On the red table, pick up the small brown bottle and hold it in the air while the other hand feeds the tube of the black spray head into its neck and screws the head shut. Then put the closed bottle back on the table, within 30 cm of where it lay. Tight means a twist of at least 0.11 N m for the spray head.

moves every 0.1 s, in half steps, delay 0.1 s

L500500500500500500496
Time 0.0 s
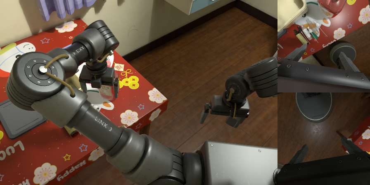C551 R583672355500600500401500511110e644584358 L475673386500600500599500489110e453591329

L494506500500496500500
L483514496501490499485e496500490
L464530493503480494500e483516481
L442546490503470492489e472526469
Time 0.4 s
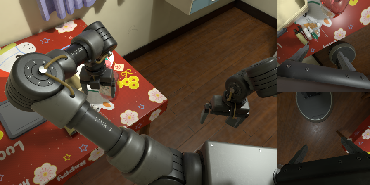C551 R583672355500600500401500511110e644584358 L473675386501600500600499493095e453591329

L427562488505462490500e461546466
L418568488505458490489e455560465
L417570489505456490500e449574462
L417568489505458490489e454578464
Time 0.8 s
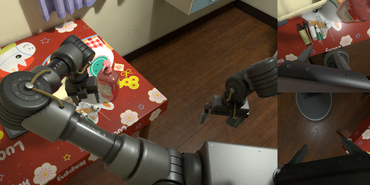C551 R583672355500600500401500511110e644584358 L459687384507600504598492518073e446599323

L416570488505456490500e459578464
L418568488505458490489e466574466
L418568488505458490500e475562469
L420566489506458492496
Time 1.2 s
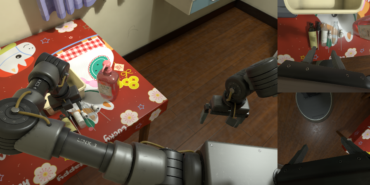C551 R583672355500600500401500511110e644584358 L443700382513599510588484544051e438614316

L432554491503464494500
L452538492502474496500
L475520496501486499500
L487508498
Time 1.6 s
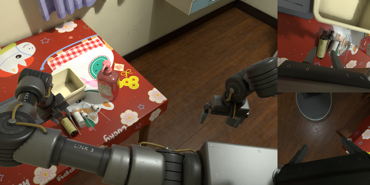C551 R583672355500600500401500511110e644584358 L431710380515598514576480561047e435622312

hold
L499500499500498500500
L500500500
hold
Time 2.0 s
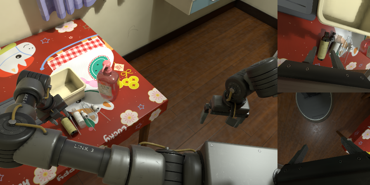C551 R583672355500600500401500511110e644584358 L431710380514598515575479563047e435622312

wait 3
L503508500
L504520502
L508538506500502500500
L509550510
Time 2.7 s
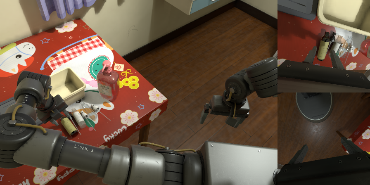C551 R583672354500600500401500511110e644584358 L431712380514598515575479563047e435624312

L509550510
L507542507
L504530504
L504524504
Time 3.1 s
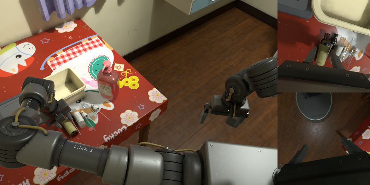C551 R583672355500600500401500511110e644584358 L432721382514598515575479562047e434630314

L503516503
L503512503
hold
hold
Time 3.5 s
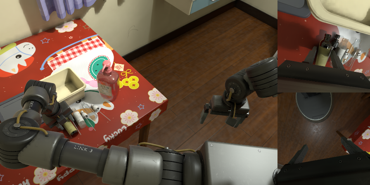C551 R583672355500600500401500511110e644584358 L433725382514598515575479562047e434633315

hold
L500500500500500500460
L500500500500500500460
L501500499500500500460
L501498499500500500460
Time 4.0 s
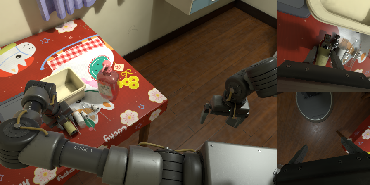C551 R583672355500600500401500511110e644584358 L433725382514598515575479562040e434634315

hold
hold
hold
L500500500
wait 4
R493500501497504506500 L497484497
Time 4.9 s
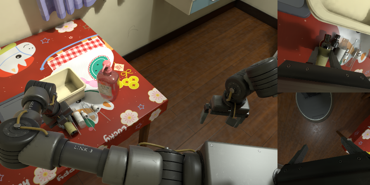C551 R583672355500600500401500511110e644584358 L433725382514598515575479562035e434634315

R480502502492510510494 L495466494
R464504505486520518500 L492436491
R450506508479528524490 L495418488503502500500
R440506508476532530500 L502414490510508499500
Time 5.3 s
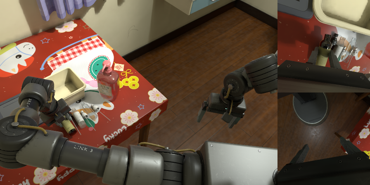C551 R578672355492600494402493520100e645587361 L432717381514598515575479562035e434629314

R439506510476534530496 L515426492520514498500
R436504510477534531500 L533444497533524497500
R436504510477534531496 L548458499544530495500
R437504511477534531500 L558466501550534495500
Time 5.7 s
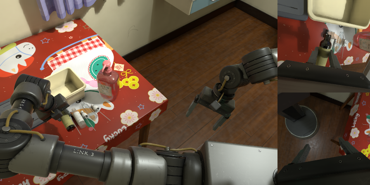C551 R566673357470594483412480543092e650598369 L435704380517594528582470550035e436617304

R436504513476534530496 L562466500553536495500
R436502513474532531500 L564464502553536495500
R437502514477532531496 L561464501553536495500
R440502514477534531500 L561466501553536495500
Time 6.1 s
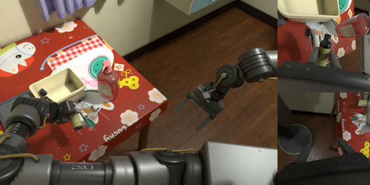C551 R554674359448582477429473564084e653612375 L447698380529580553588457517035e438615288

R438502515477534531496 L562464500553538495500
R438500515476534533500 L565462497553538495500
R437500517476534533496 L567460496553536495500
R440500517474534531500 L573458494553536495500
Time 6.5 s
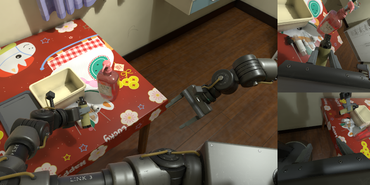C551 R542674362428566480451472582076e655628379 L459691380546558567587455480035e439618277

R440500517476534530496 L580454492553536495500
R441500518476534530500 L584452491553536495500
R440500517477534531496 L593448489553536495500
R441500518477534531500 L598446486553538495500
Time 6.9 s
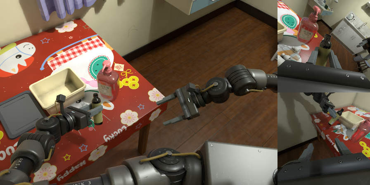C551 R531674366413548489476479595068e653644381 L474682379563532570577466446035e438624273

R441500518477534531496 L604442484550536495500
R445500520477532531500 L606442482550536495500
R448500517479530530500 L601444481548534497500
R460502515483526523500 L581456485540528496500
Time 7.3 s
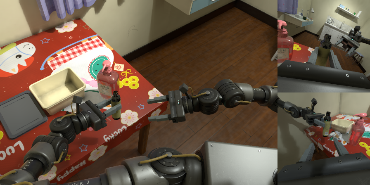C551 R519674370404528503500492600064e648662379 L494671376580508560560487421035e437630275

R470502508488518516500 L557468489527520497500
R484500504494510508500 L529484493514510498500
R493498501498504504497 L513492496
R500498500501500501497
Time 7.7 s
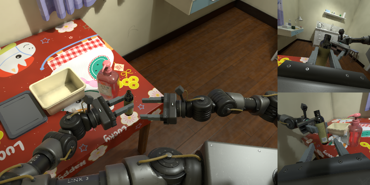C551 R514675372403520512512500599064e644673375 L504666374586497551551500414035e435634280

R500500500500500500500
hold
hold
R501500499
hold
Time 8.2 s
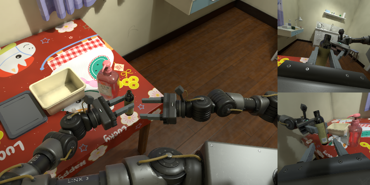C551 R514675372403519512512500599061e643674375 L504665374586497551551500414035e435634280

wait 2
R493500501
R480500502500500500495
R463500504
R449498506500500500491
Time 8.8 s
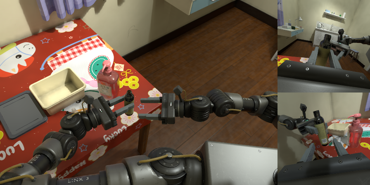C551 R512675372403519512512500599061e642673375 L504665374586498551551500414035e435634280

R442498507
R443498506
R456500505
R470498503
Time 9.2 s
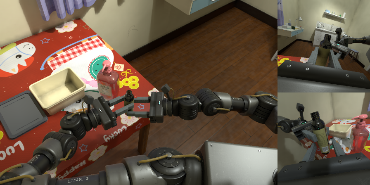C551 R501675373403520512512500599052e632672373 L504666374586497551551500414035e435634280

R486500502
R494498500501500501497
hold
R500500500500500500460
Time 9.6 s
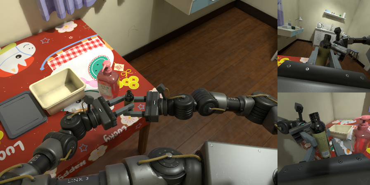C551 R498675373403519512512500599052e628671372 L504666374586497551551500414035e435634280

R501500501500500500460
R501500501500500500464
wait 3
L500500500500502500522
hold
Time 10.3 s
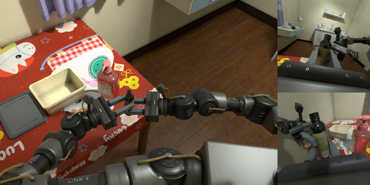C551 R498675373403519512512500599034e628672372 L504666374586497551551500414035e435634280

hold
hold
hold
hold
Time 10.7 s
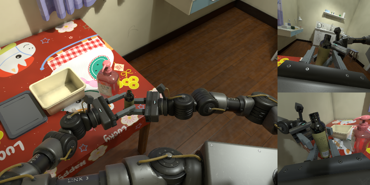C551 R498675374403519512512500599034e628672372 L504666374587497550550500413057e435634280

L493500495
L481500488
L461502478499498501500
L442504472496494501500
L436514483489486502493
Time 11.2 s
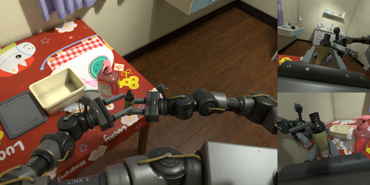C551 R498675374403519512512500599034e628672372 L500666372586498550550500414057e435633278

L440526506477476505500
L449536530469466507487
L454542545461458508500
L457544547460454509494
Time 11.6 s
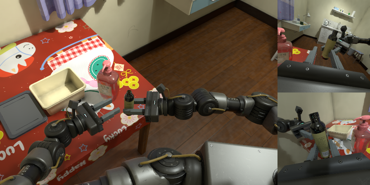C551 R498675373403519512512500599034e628672372 L489670372578507562562491422044e438628271

L457546547458454511500
L454544545458454511494
L455544543458454511500
L454544542458454511494
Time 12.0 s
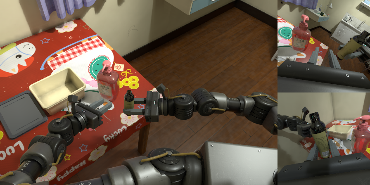C551 R498675373403519512512500599034e628672372 L480679381556531577583477449032e439623272

L453546540457454509500
L447550537457454509496e489490553
L442552534458456511500
L431554528458454511500
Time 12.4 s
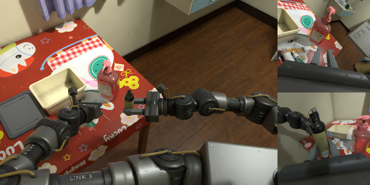C551 R498675374403519512512500599034e628672372 L471688389530555578595473483022e437619280

L423558522458454511500
L413562517458454511500
L404568514457454509500
L398570509457454509497
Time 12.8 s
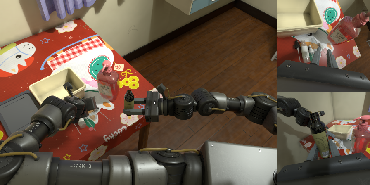C551 R498675373403519512512500599034e628671372 L456699394504576565596480518022e435621294

L394572505458454511497
L408562503463460510497
L435546500471472507500
L463528498483482505500
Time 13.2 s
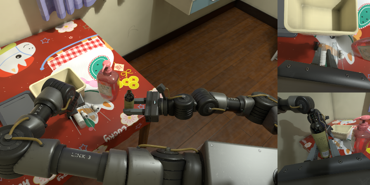C551 R498675374403519512512500599034e628671372 L437712395483590541587494549019e433633310

L482514498491492502500
L493506498496496501500
R501498499
hold
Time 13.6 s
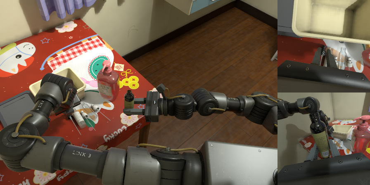C551 R498675373403519512512500599034e628671372 L432716395479592532583500556019e433639315

hold
hold
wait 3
L498508504
L494520508500498500500
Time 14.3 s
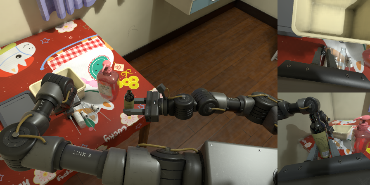C551 R498675373403519512512500599034e628671372 L432716395479593531583500556019e433640315

L492534512
L491538514500498500500
L492534512
L492528510
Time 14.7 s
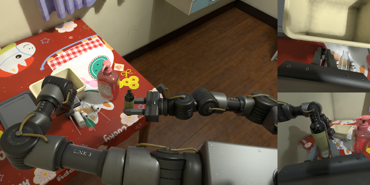C551 R498675373403519512512500599034e628671372 L430722397479593531582500557019e434643318

L495520507
L498514504
hold
hold
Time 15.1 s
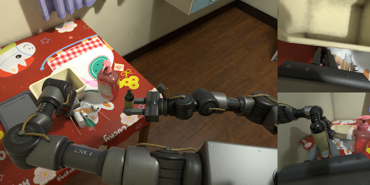C551 R498675373403519512512500599034e628671372 L429726399478593531582500557019e434646319

hold
L500498500500500500482
hold
hold
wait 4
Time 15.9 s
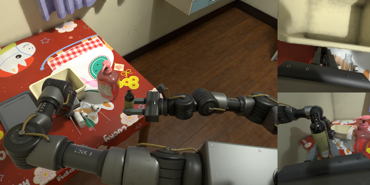C551 R498675373403519512512500599034e628671372 L429726399478593531582500557015e434646319

hold
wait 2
L500486500
L503468500
L504438499503502500500
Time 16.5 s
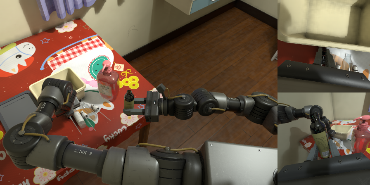C551 R498675373403519512512500599034e628671372 L429724399478593531582500557013e434646319

L511416498507504499500
L523400495516512496500
L539394492526520493500e498410426
L552392488533526492500e503402405
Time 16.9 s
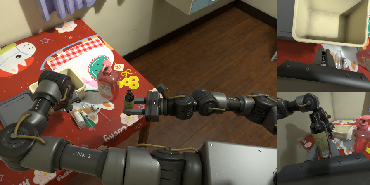C551 R498675374403519512512500599034e628671372 L432709398481590538585495553013e433639315

L559392487537528490500
L561390487540530491500
L561388487540532491500
L563386486540532491500
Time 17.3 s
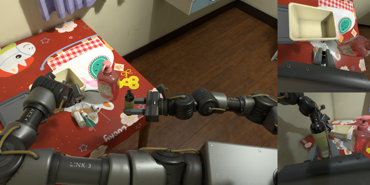C551 R498675373403519512512500599034e628671372 L443688396494579561592480534013e435622297

L563386486540532491500
L563386486542530489500
L562386485542530489500
R500500500 L563386483539532489500
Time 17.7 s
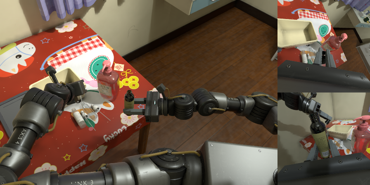C551 R498675373403519511512500599034e628671372 L454667393512560579595469509013e439617278

L562384482540532491500
L562384482540532491500
L562384482540530491500
L560384480540530491500
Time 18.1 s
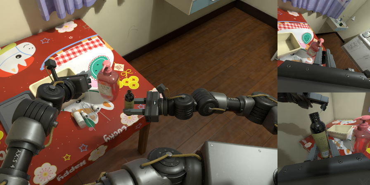C551 R498675373403519512512500599034e628671372 L466645390532537587592465481013e441621266

L562386479540530491500
L563394478540530491500
L565404476540532491500
L565424473543532491500
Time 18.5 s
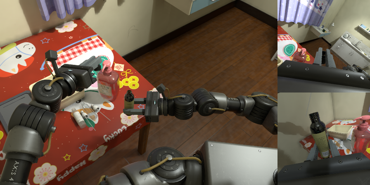C551 R498675373403519512512500599034e628671372 L478624385550513585584468455013e441628262

L565442471544534489500
L567466469546534488500
L571480468547536489500
L570488466547536489500
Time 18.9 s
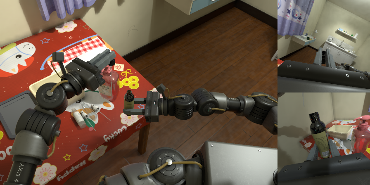C551 R498675373403519512512500599034e628671372 L490614380568485572569480430013e439638265

L567490466544534489500
L552494474536528492500
L536496480524520494500
L519498491513510496500
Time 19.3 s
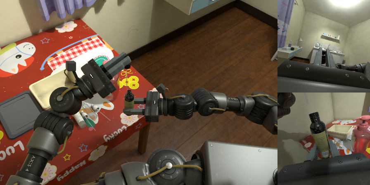C551 R498675373403519512512500599034e628671372 L502612374579464550552497415013e436646274

L509498495
hold
hold
hold
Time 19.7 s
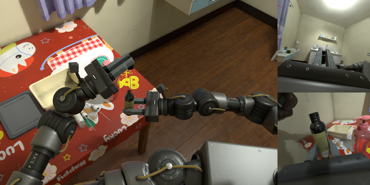C551 R498675373403519512512500599034e628671372 L504612373580461546550500413013e435647276

L499506501
L499512501501500501500
L500524500
L500534500501502501500
L500550500e501510499
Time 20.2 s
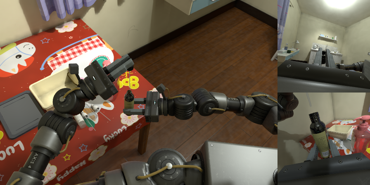C551 R498675373403519512512500599034e628671372 L503614373580462546550501413013e435647276

L500564500501500501500
L500572500
L500576500
L503576500
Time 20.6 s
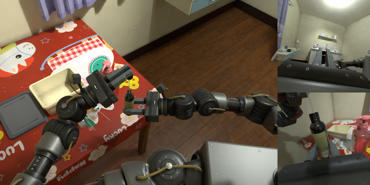C551 R498675373403519512512500599034e628671372 L503625373580462546550502413013e435648276

L503574500
L501556501
L500536500
L500518500
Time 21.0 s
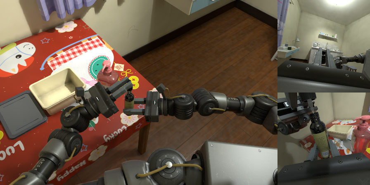C551 R498675373403519512512500599034e628671372 L503639373580462545550502413013e435648278

L501508499
hold
hold
L500500500
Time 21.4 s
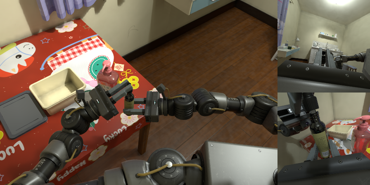C551 R498675373403519512512500599034e628671372 L503641373581462545550502413013e435648278

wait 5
L503504500
L503508500
L501510499
L500510500
L500512500
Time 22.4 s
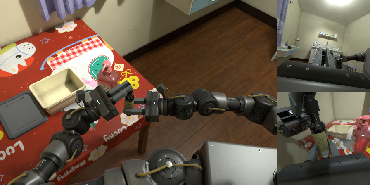C551 R498675373403519512512500599034e628671372 L503643373580462545550502413013e435648279

L500512500e503508503
L500510500
L500506500
hold
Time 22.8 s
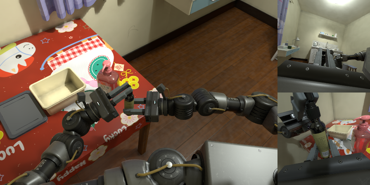C551 R498675373403519512512500599034e628671372 L503645373581462545550502413013e435649279

hold
L501502499500500500524
hold
hold
L500498500
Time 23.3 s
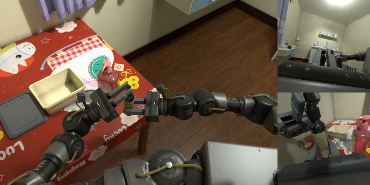C551 R498675373402519512512500599034e628671372 L503645373580462546550501413025e435649279

L501498501501500501500
L501500501497500508500
L503502500491500517500
L503502500480500529500
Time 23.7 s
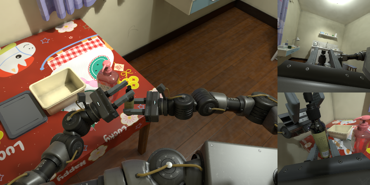C551 R498675373403519512512500599034e628671372 L503645374581463546550502413037e435649279

L504504502474500540500
L504506502469498550500
L504508502469496552500
L504508502468494554500
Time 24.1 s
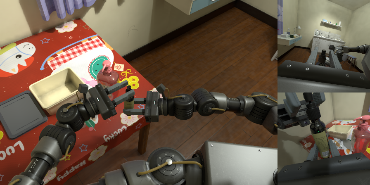C551 R498675373403519512512500599034e628671372 L504646374587490549549500413037e436641273

L504508502468494554500
L503510503468490554500
L501510501466486552500e500448533
L500510500465482551500
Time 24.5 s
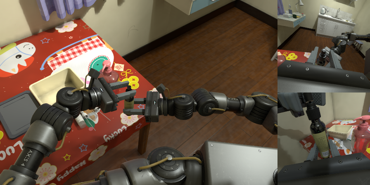C551 R498675373403519512512500599034e628671372 L505648374580531551553500415037e437630273

L499510501464478549500
L497510503467476544500
L499508501467476538500
L497506500469474534500
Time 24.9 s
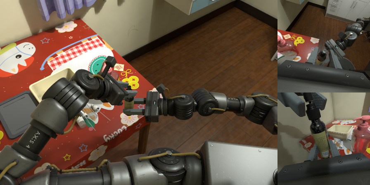C551 R498675373403519512512500599034e628671372 L504650374558565549565499424037e437620283

L496506498464470532500
L497506497464466532500
L499508499457458531500
L500510497452448530500e607348570
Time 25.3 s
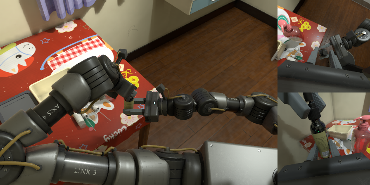C551 R498675373403519511512500599034e628672372 L503652374533585540579499438037e444598294

L497510497446438524500e600382593
L497510494445434520500e575430610
L497508494454442512500e545472600
L499506496469456507500e522496575
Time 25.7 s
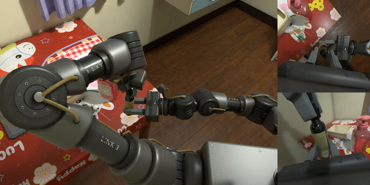C551 R498674374402519512512500599034e628671372 L503654374505599515596499473037e462575310

L497502497481474503500
hold
hold
hold
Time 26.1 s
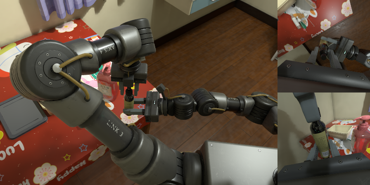C551 R498675373403519512512500599034e628671372 L502654373500600500600500494037e466574320

hold
L500500500500500500483
hold
hold
hold
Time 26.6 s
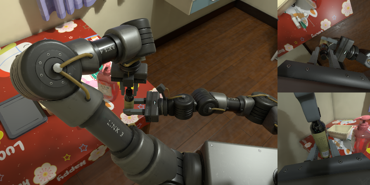C551 R498675373403519512512500599034e628671372 L502654373500600500600500494024e466574320

hold
L501500499500500500495
L501500499500510500500
L501500499500536500500
L500500500500566500500
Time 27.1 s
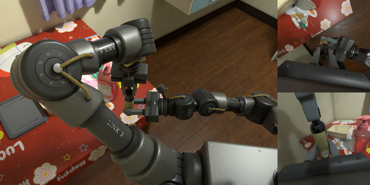C551 R498675373403519512512500599034e628671372 L502654373500600500599500490024e466574320

L500500500500592500500
L500500500501608501500e497504500
L500500500501616501500
L500500500501618501500
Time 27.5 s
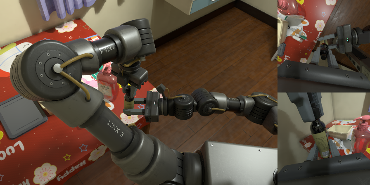C551 R498675373402519512512500599034e628671372 L502654373501600501575500434024e466574320

L500500500501618501500
L501500499501618501500
L501500499501618501500
L500500500501620501500
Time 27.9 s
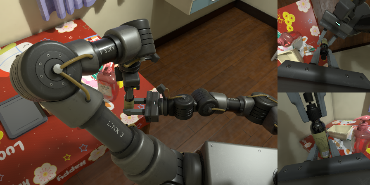C551 R498675373402519512512499599034e628672372 L502655373501600501507501400024e466574320

L500500500501618501500
L500500500501618501500
L500500500501618501500
L500500500501618501500e499500501
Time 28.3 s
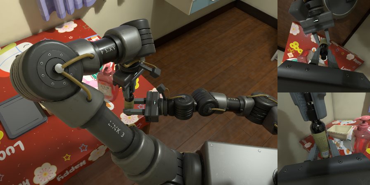C551 R498675373402519512512499599034e628672372 L502655373501600500435501424024e466573319

L500500500501618501500
L500500500501618501500
L500500500501618501500e488514508
L500500500501618501500
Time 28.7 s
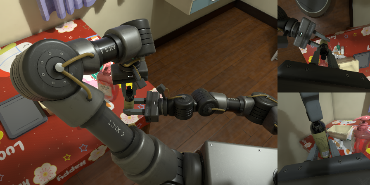C551 R498675373402519512512499599034e628672372 L502655373501600500400501492024e467573320

L500500500501618501500e487514506
L500500500501618501500
L501500499501618501500
L500500500503618500500
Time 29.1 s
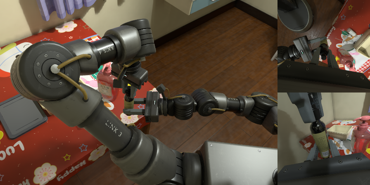C551 R498675373402519512512499599034e628672372 L502655373500600500424500565024e465575321

L500500500503618500500
L500500500501618501500
L500500500501618501500
L501500501501618501500
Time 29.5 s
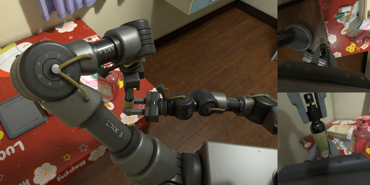C551 R498675373403519512512499599034e628671372 L502655373500600500491500600024e465575321

L500500500500618500500e496502501
L500500500500610500500
L500500500501588499500
L500500500503560500510
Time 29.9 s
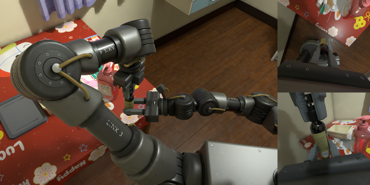C551 R498675373403519512512500599034e628671372 L502655373500600500561500579024e465575321

L501500499501530501508
hold
L500500500500502500500
L500500500501490499500
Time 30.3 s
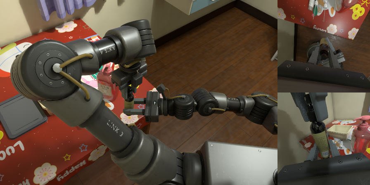C551 R498675373403519512512500599034e628671372 L502655373500600500575500566032e466574321

L500498500501464499500
L501500499500434500500
L500500500499408499500
L500500500499392499500
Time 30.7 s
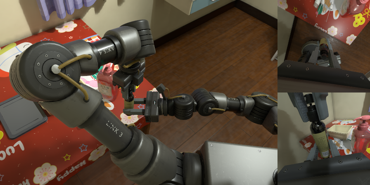C551 R498675373403519512512500599034e628671372 L502655373500600501554499584032e465574320

L500498500500384500500
L500500500500380500500e497504506
L501500499500382500500
L501500499499384499500
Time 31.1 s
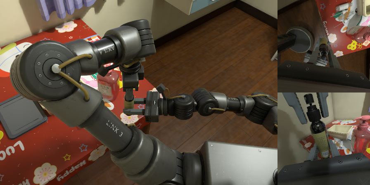C551 R498675373403519512512500599034e628671372 L502655373500600501480499598032e465574321

L500500500499384499500
L500498500500382500500
L500500500500380500500
L501500499500380500500
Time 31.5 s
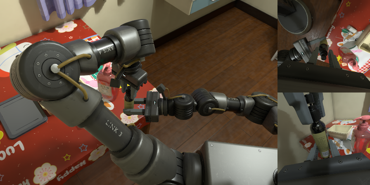C551 R498675373403519512512500599034e628671372 L502655373500600500418500557032e465575321

L501500499500382500500e494506503
L500498500500392500500
L500500500500414500500
L501500501500442500500
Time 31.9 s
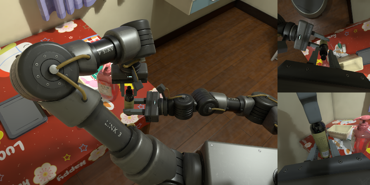C551 R498675373403519512512500599034e628672372 L502655373500600501401500485032e464576321

L503500500500470500500
hold
hold
L499500499500502500487
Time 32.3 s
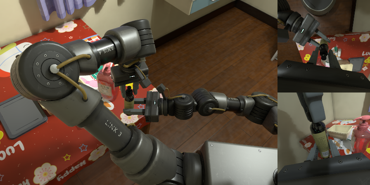C551 R498675373403519512512500599034e628671372 L503655373500600501406500466032e464576322

hold
hold
hold
L500498500500510500500
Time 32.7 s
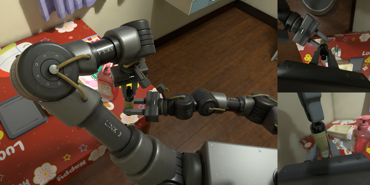C551 R498675373403519512512500599034e628671372 L502655373500600501406501467024e464576321

L500498500500534500500
L500500500500562500500
L500500500500584500500
L500500500501596501500
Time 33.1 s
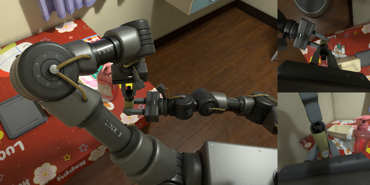C551 R498675373403519512512500599034e628671372 L502655373501600500400501494024e464576321

L500500500501602501500
L501500499501604501500
L501500499500604500500
L500500500500604500500e500502503
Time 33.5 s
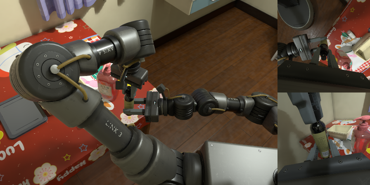C551 R498675373402519512512500599034e628672372 L502655373501600501418500557024e465575321

L500500500501604501500
L500500500501596501500
L500500500501582501500
L501500499500568503500
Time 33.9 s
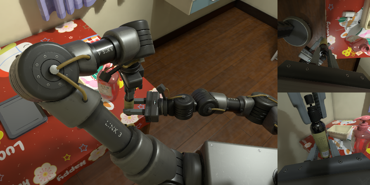C551 R498675373402519512512500599034e628672372 L502655373501600501469500595024e464575321

L500500500500560503500
L500500500501558501500
L500500500500556500500
L500500500501558501500e497502503
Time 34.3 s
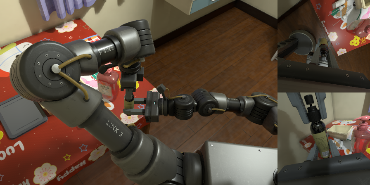C551 R498675373402519512512499599034e628672372 L502655373501600501509499600024e465575321

L500500500501558501500
L500500500501550501500
L500500500501530501500
hold
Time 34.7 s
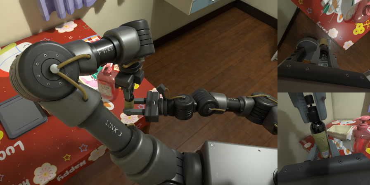C551 R498675373403519512512499599034e628672372 L502656373501600501542499591024e464575321

hold
R501500499499498499532
L500500500500502500500
hold
hold
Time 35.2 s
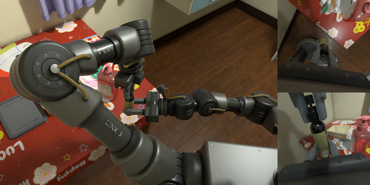C551 R498675373403519512512499599035e628672372 L502656373501600501544499590024e465575321

hold
L501498499
hold
L489498499
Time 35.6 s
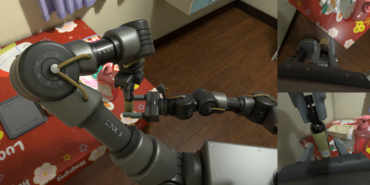C551 R498675373403519511512500599066e628671372 L502655373501600501545499589024e465575321

L473500503
L449510506
L429524511
L426554513
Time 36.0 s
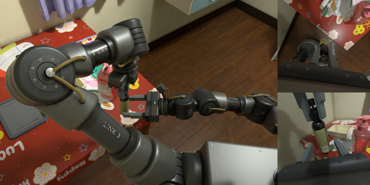C551 R498675373403519511511500599066e628671372 L496656374501600501545499589024e462577320

L434584514500500503500e470540514
L441604513e471542524
L444608513500500503500
L454604509
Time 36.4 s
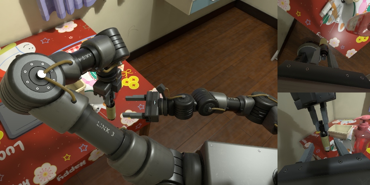C551 R498675373403519511512500599066e628671372 L483672376501600500545500589024e456584322

L464600505
L480592505
L491584502
L500564500
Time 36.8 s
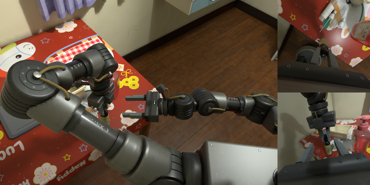C551 R498675373403519511512500599066e628671372 L477691378500600500545500589024e450595327

L501542499
L501524499
L500512500
L500506500
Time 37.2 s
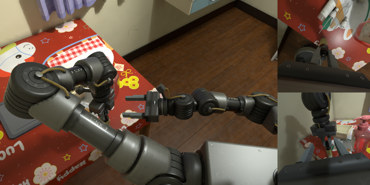C551 R498675373403519511512500599066e628671372 L477699377500600500545500589024e448600331

hold
hold
L500500500
hold
hold
hold
L500500500500500500528
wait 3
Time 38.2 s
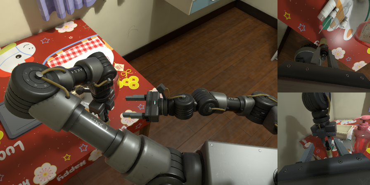C551 R498675373403519511512500599066e628671372 L477699378500600500545500589025e448601331

hold
hold
L500496500
L501486499
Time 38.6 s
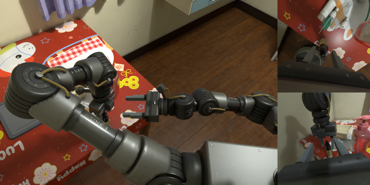C551 R498675373403519511512500599066e628671372 L477699378500600500545500589052e448601331

L501470499
L501446499
L500424500
L501410501
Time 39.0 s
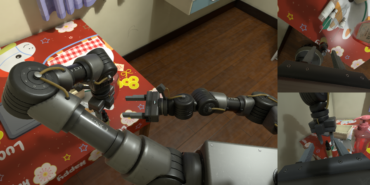C551 R498675373403519511511500599066e628671372 L477692377500600500545500589052e449598329

L501414499
L501432499
L500456500
L500478500
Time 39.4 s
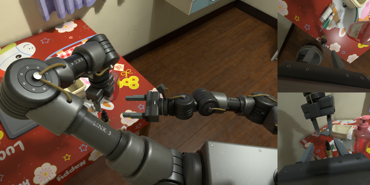C551 R498675373403519511511500599066e628671372 L477677377500600500545500589052e452589323

hold
hold
hold
hold
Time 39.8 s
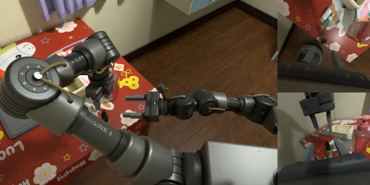C551 R498675373403519511511500599066e628671372 L477676377500600500545500589052e453588322

hold
hold
hold
hold
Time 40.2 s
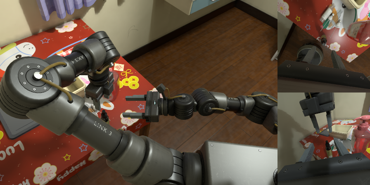C551 R498675373403519511511500599066e628671372 L477676377500600500545500589052e453588322

hold
hold
hold
hold
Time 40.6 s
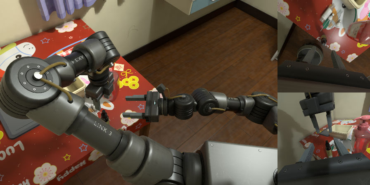C551 R498675373403519511511500599066e628671372 L477676377500600500545500589052e453588322

done
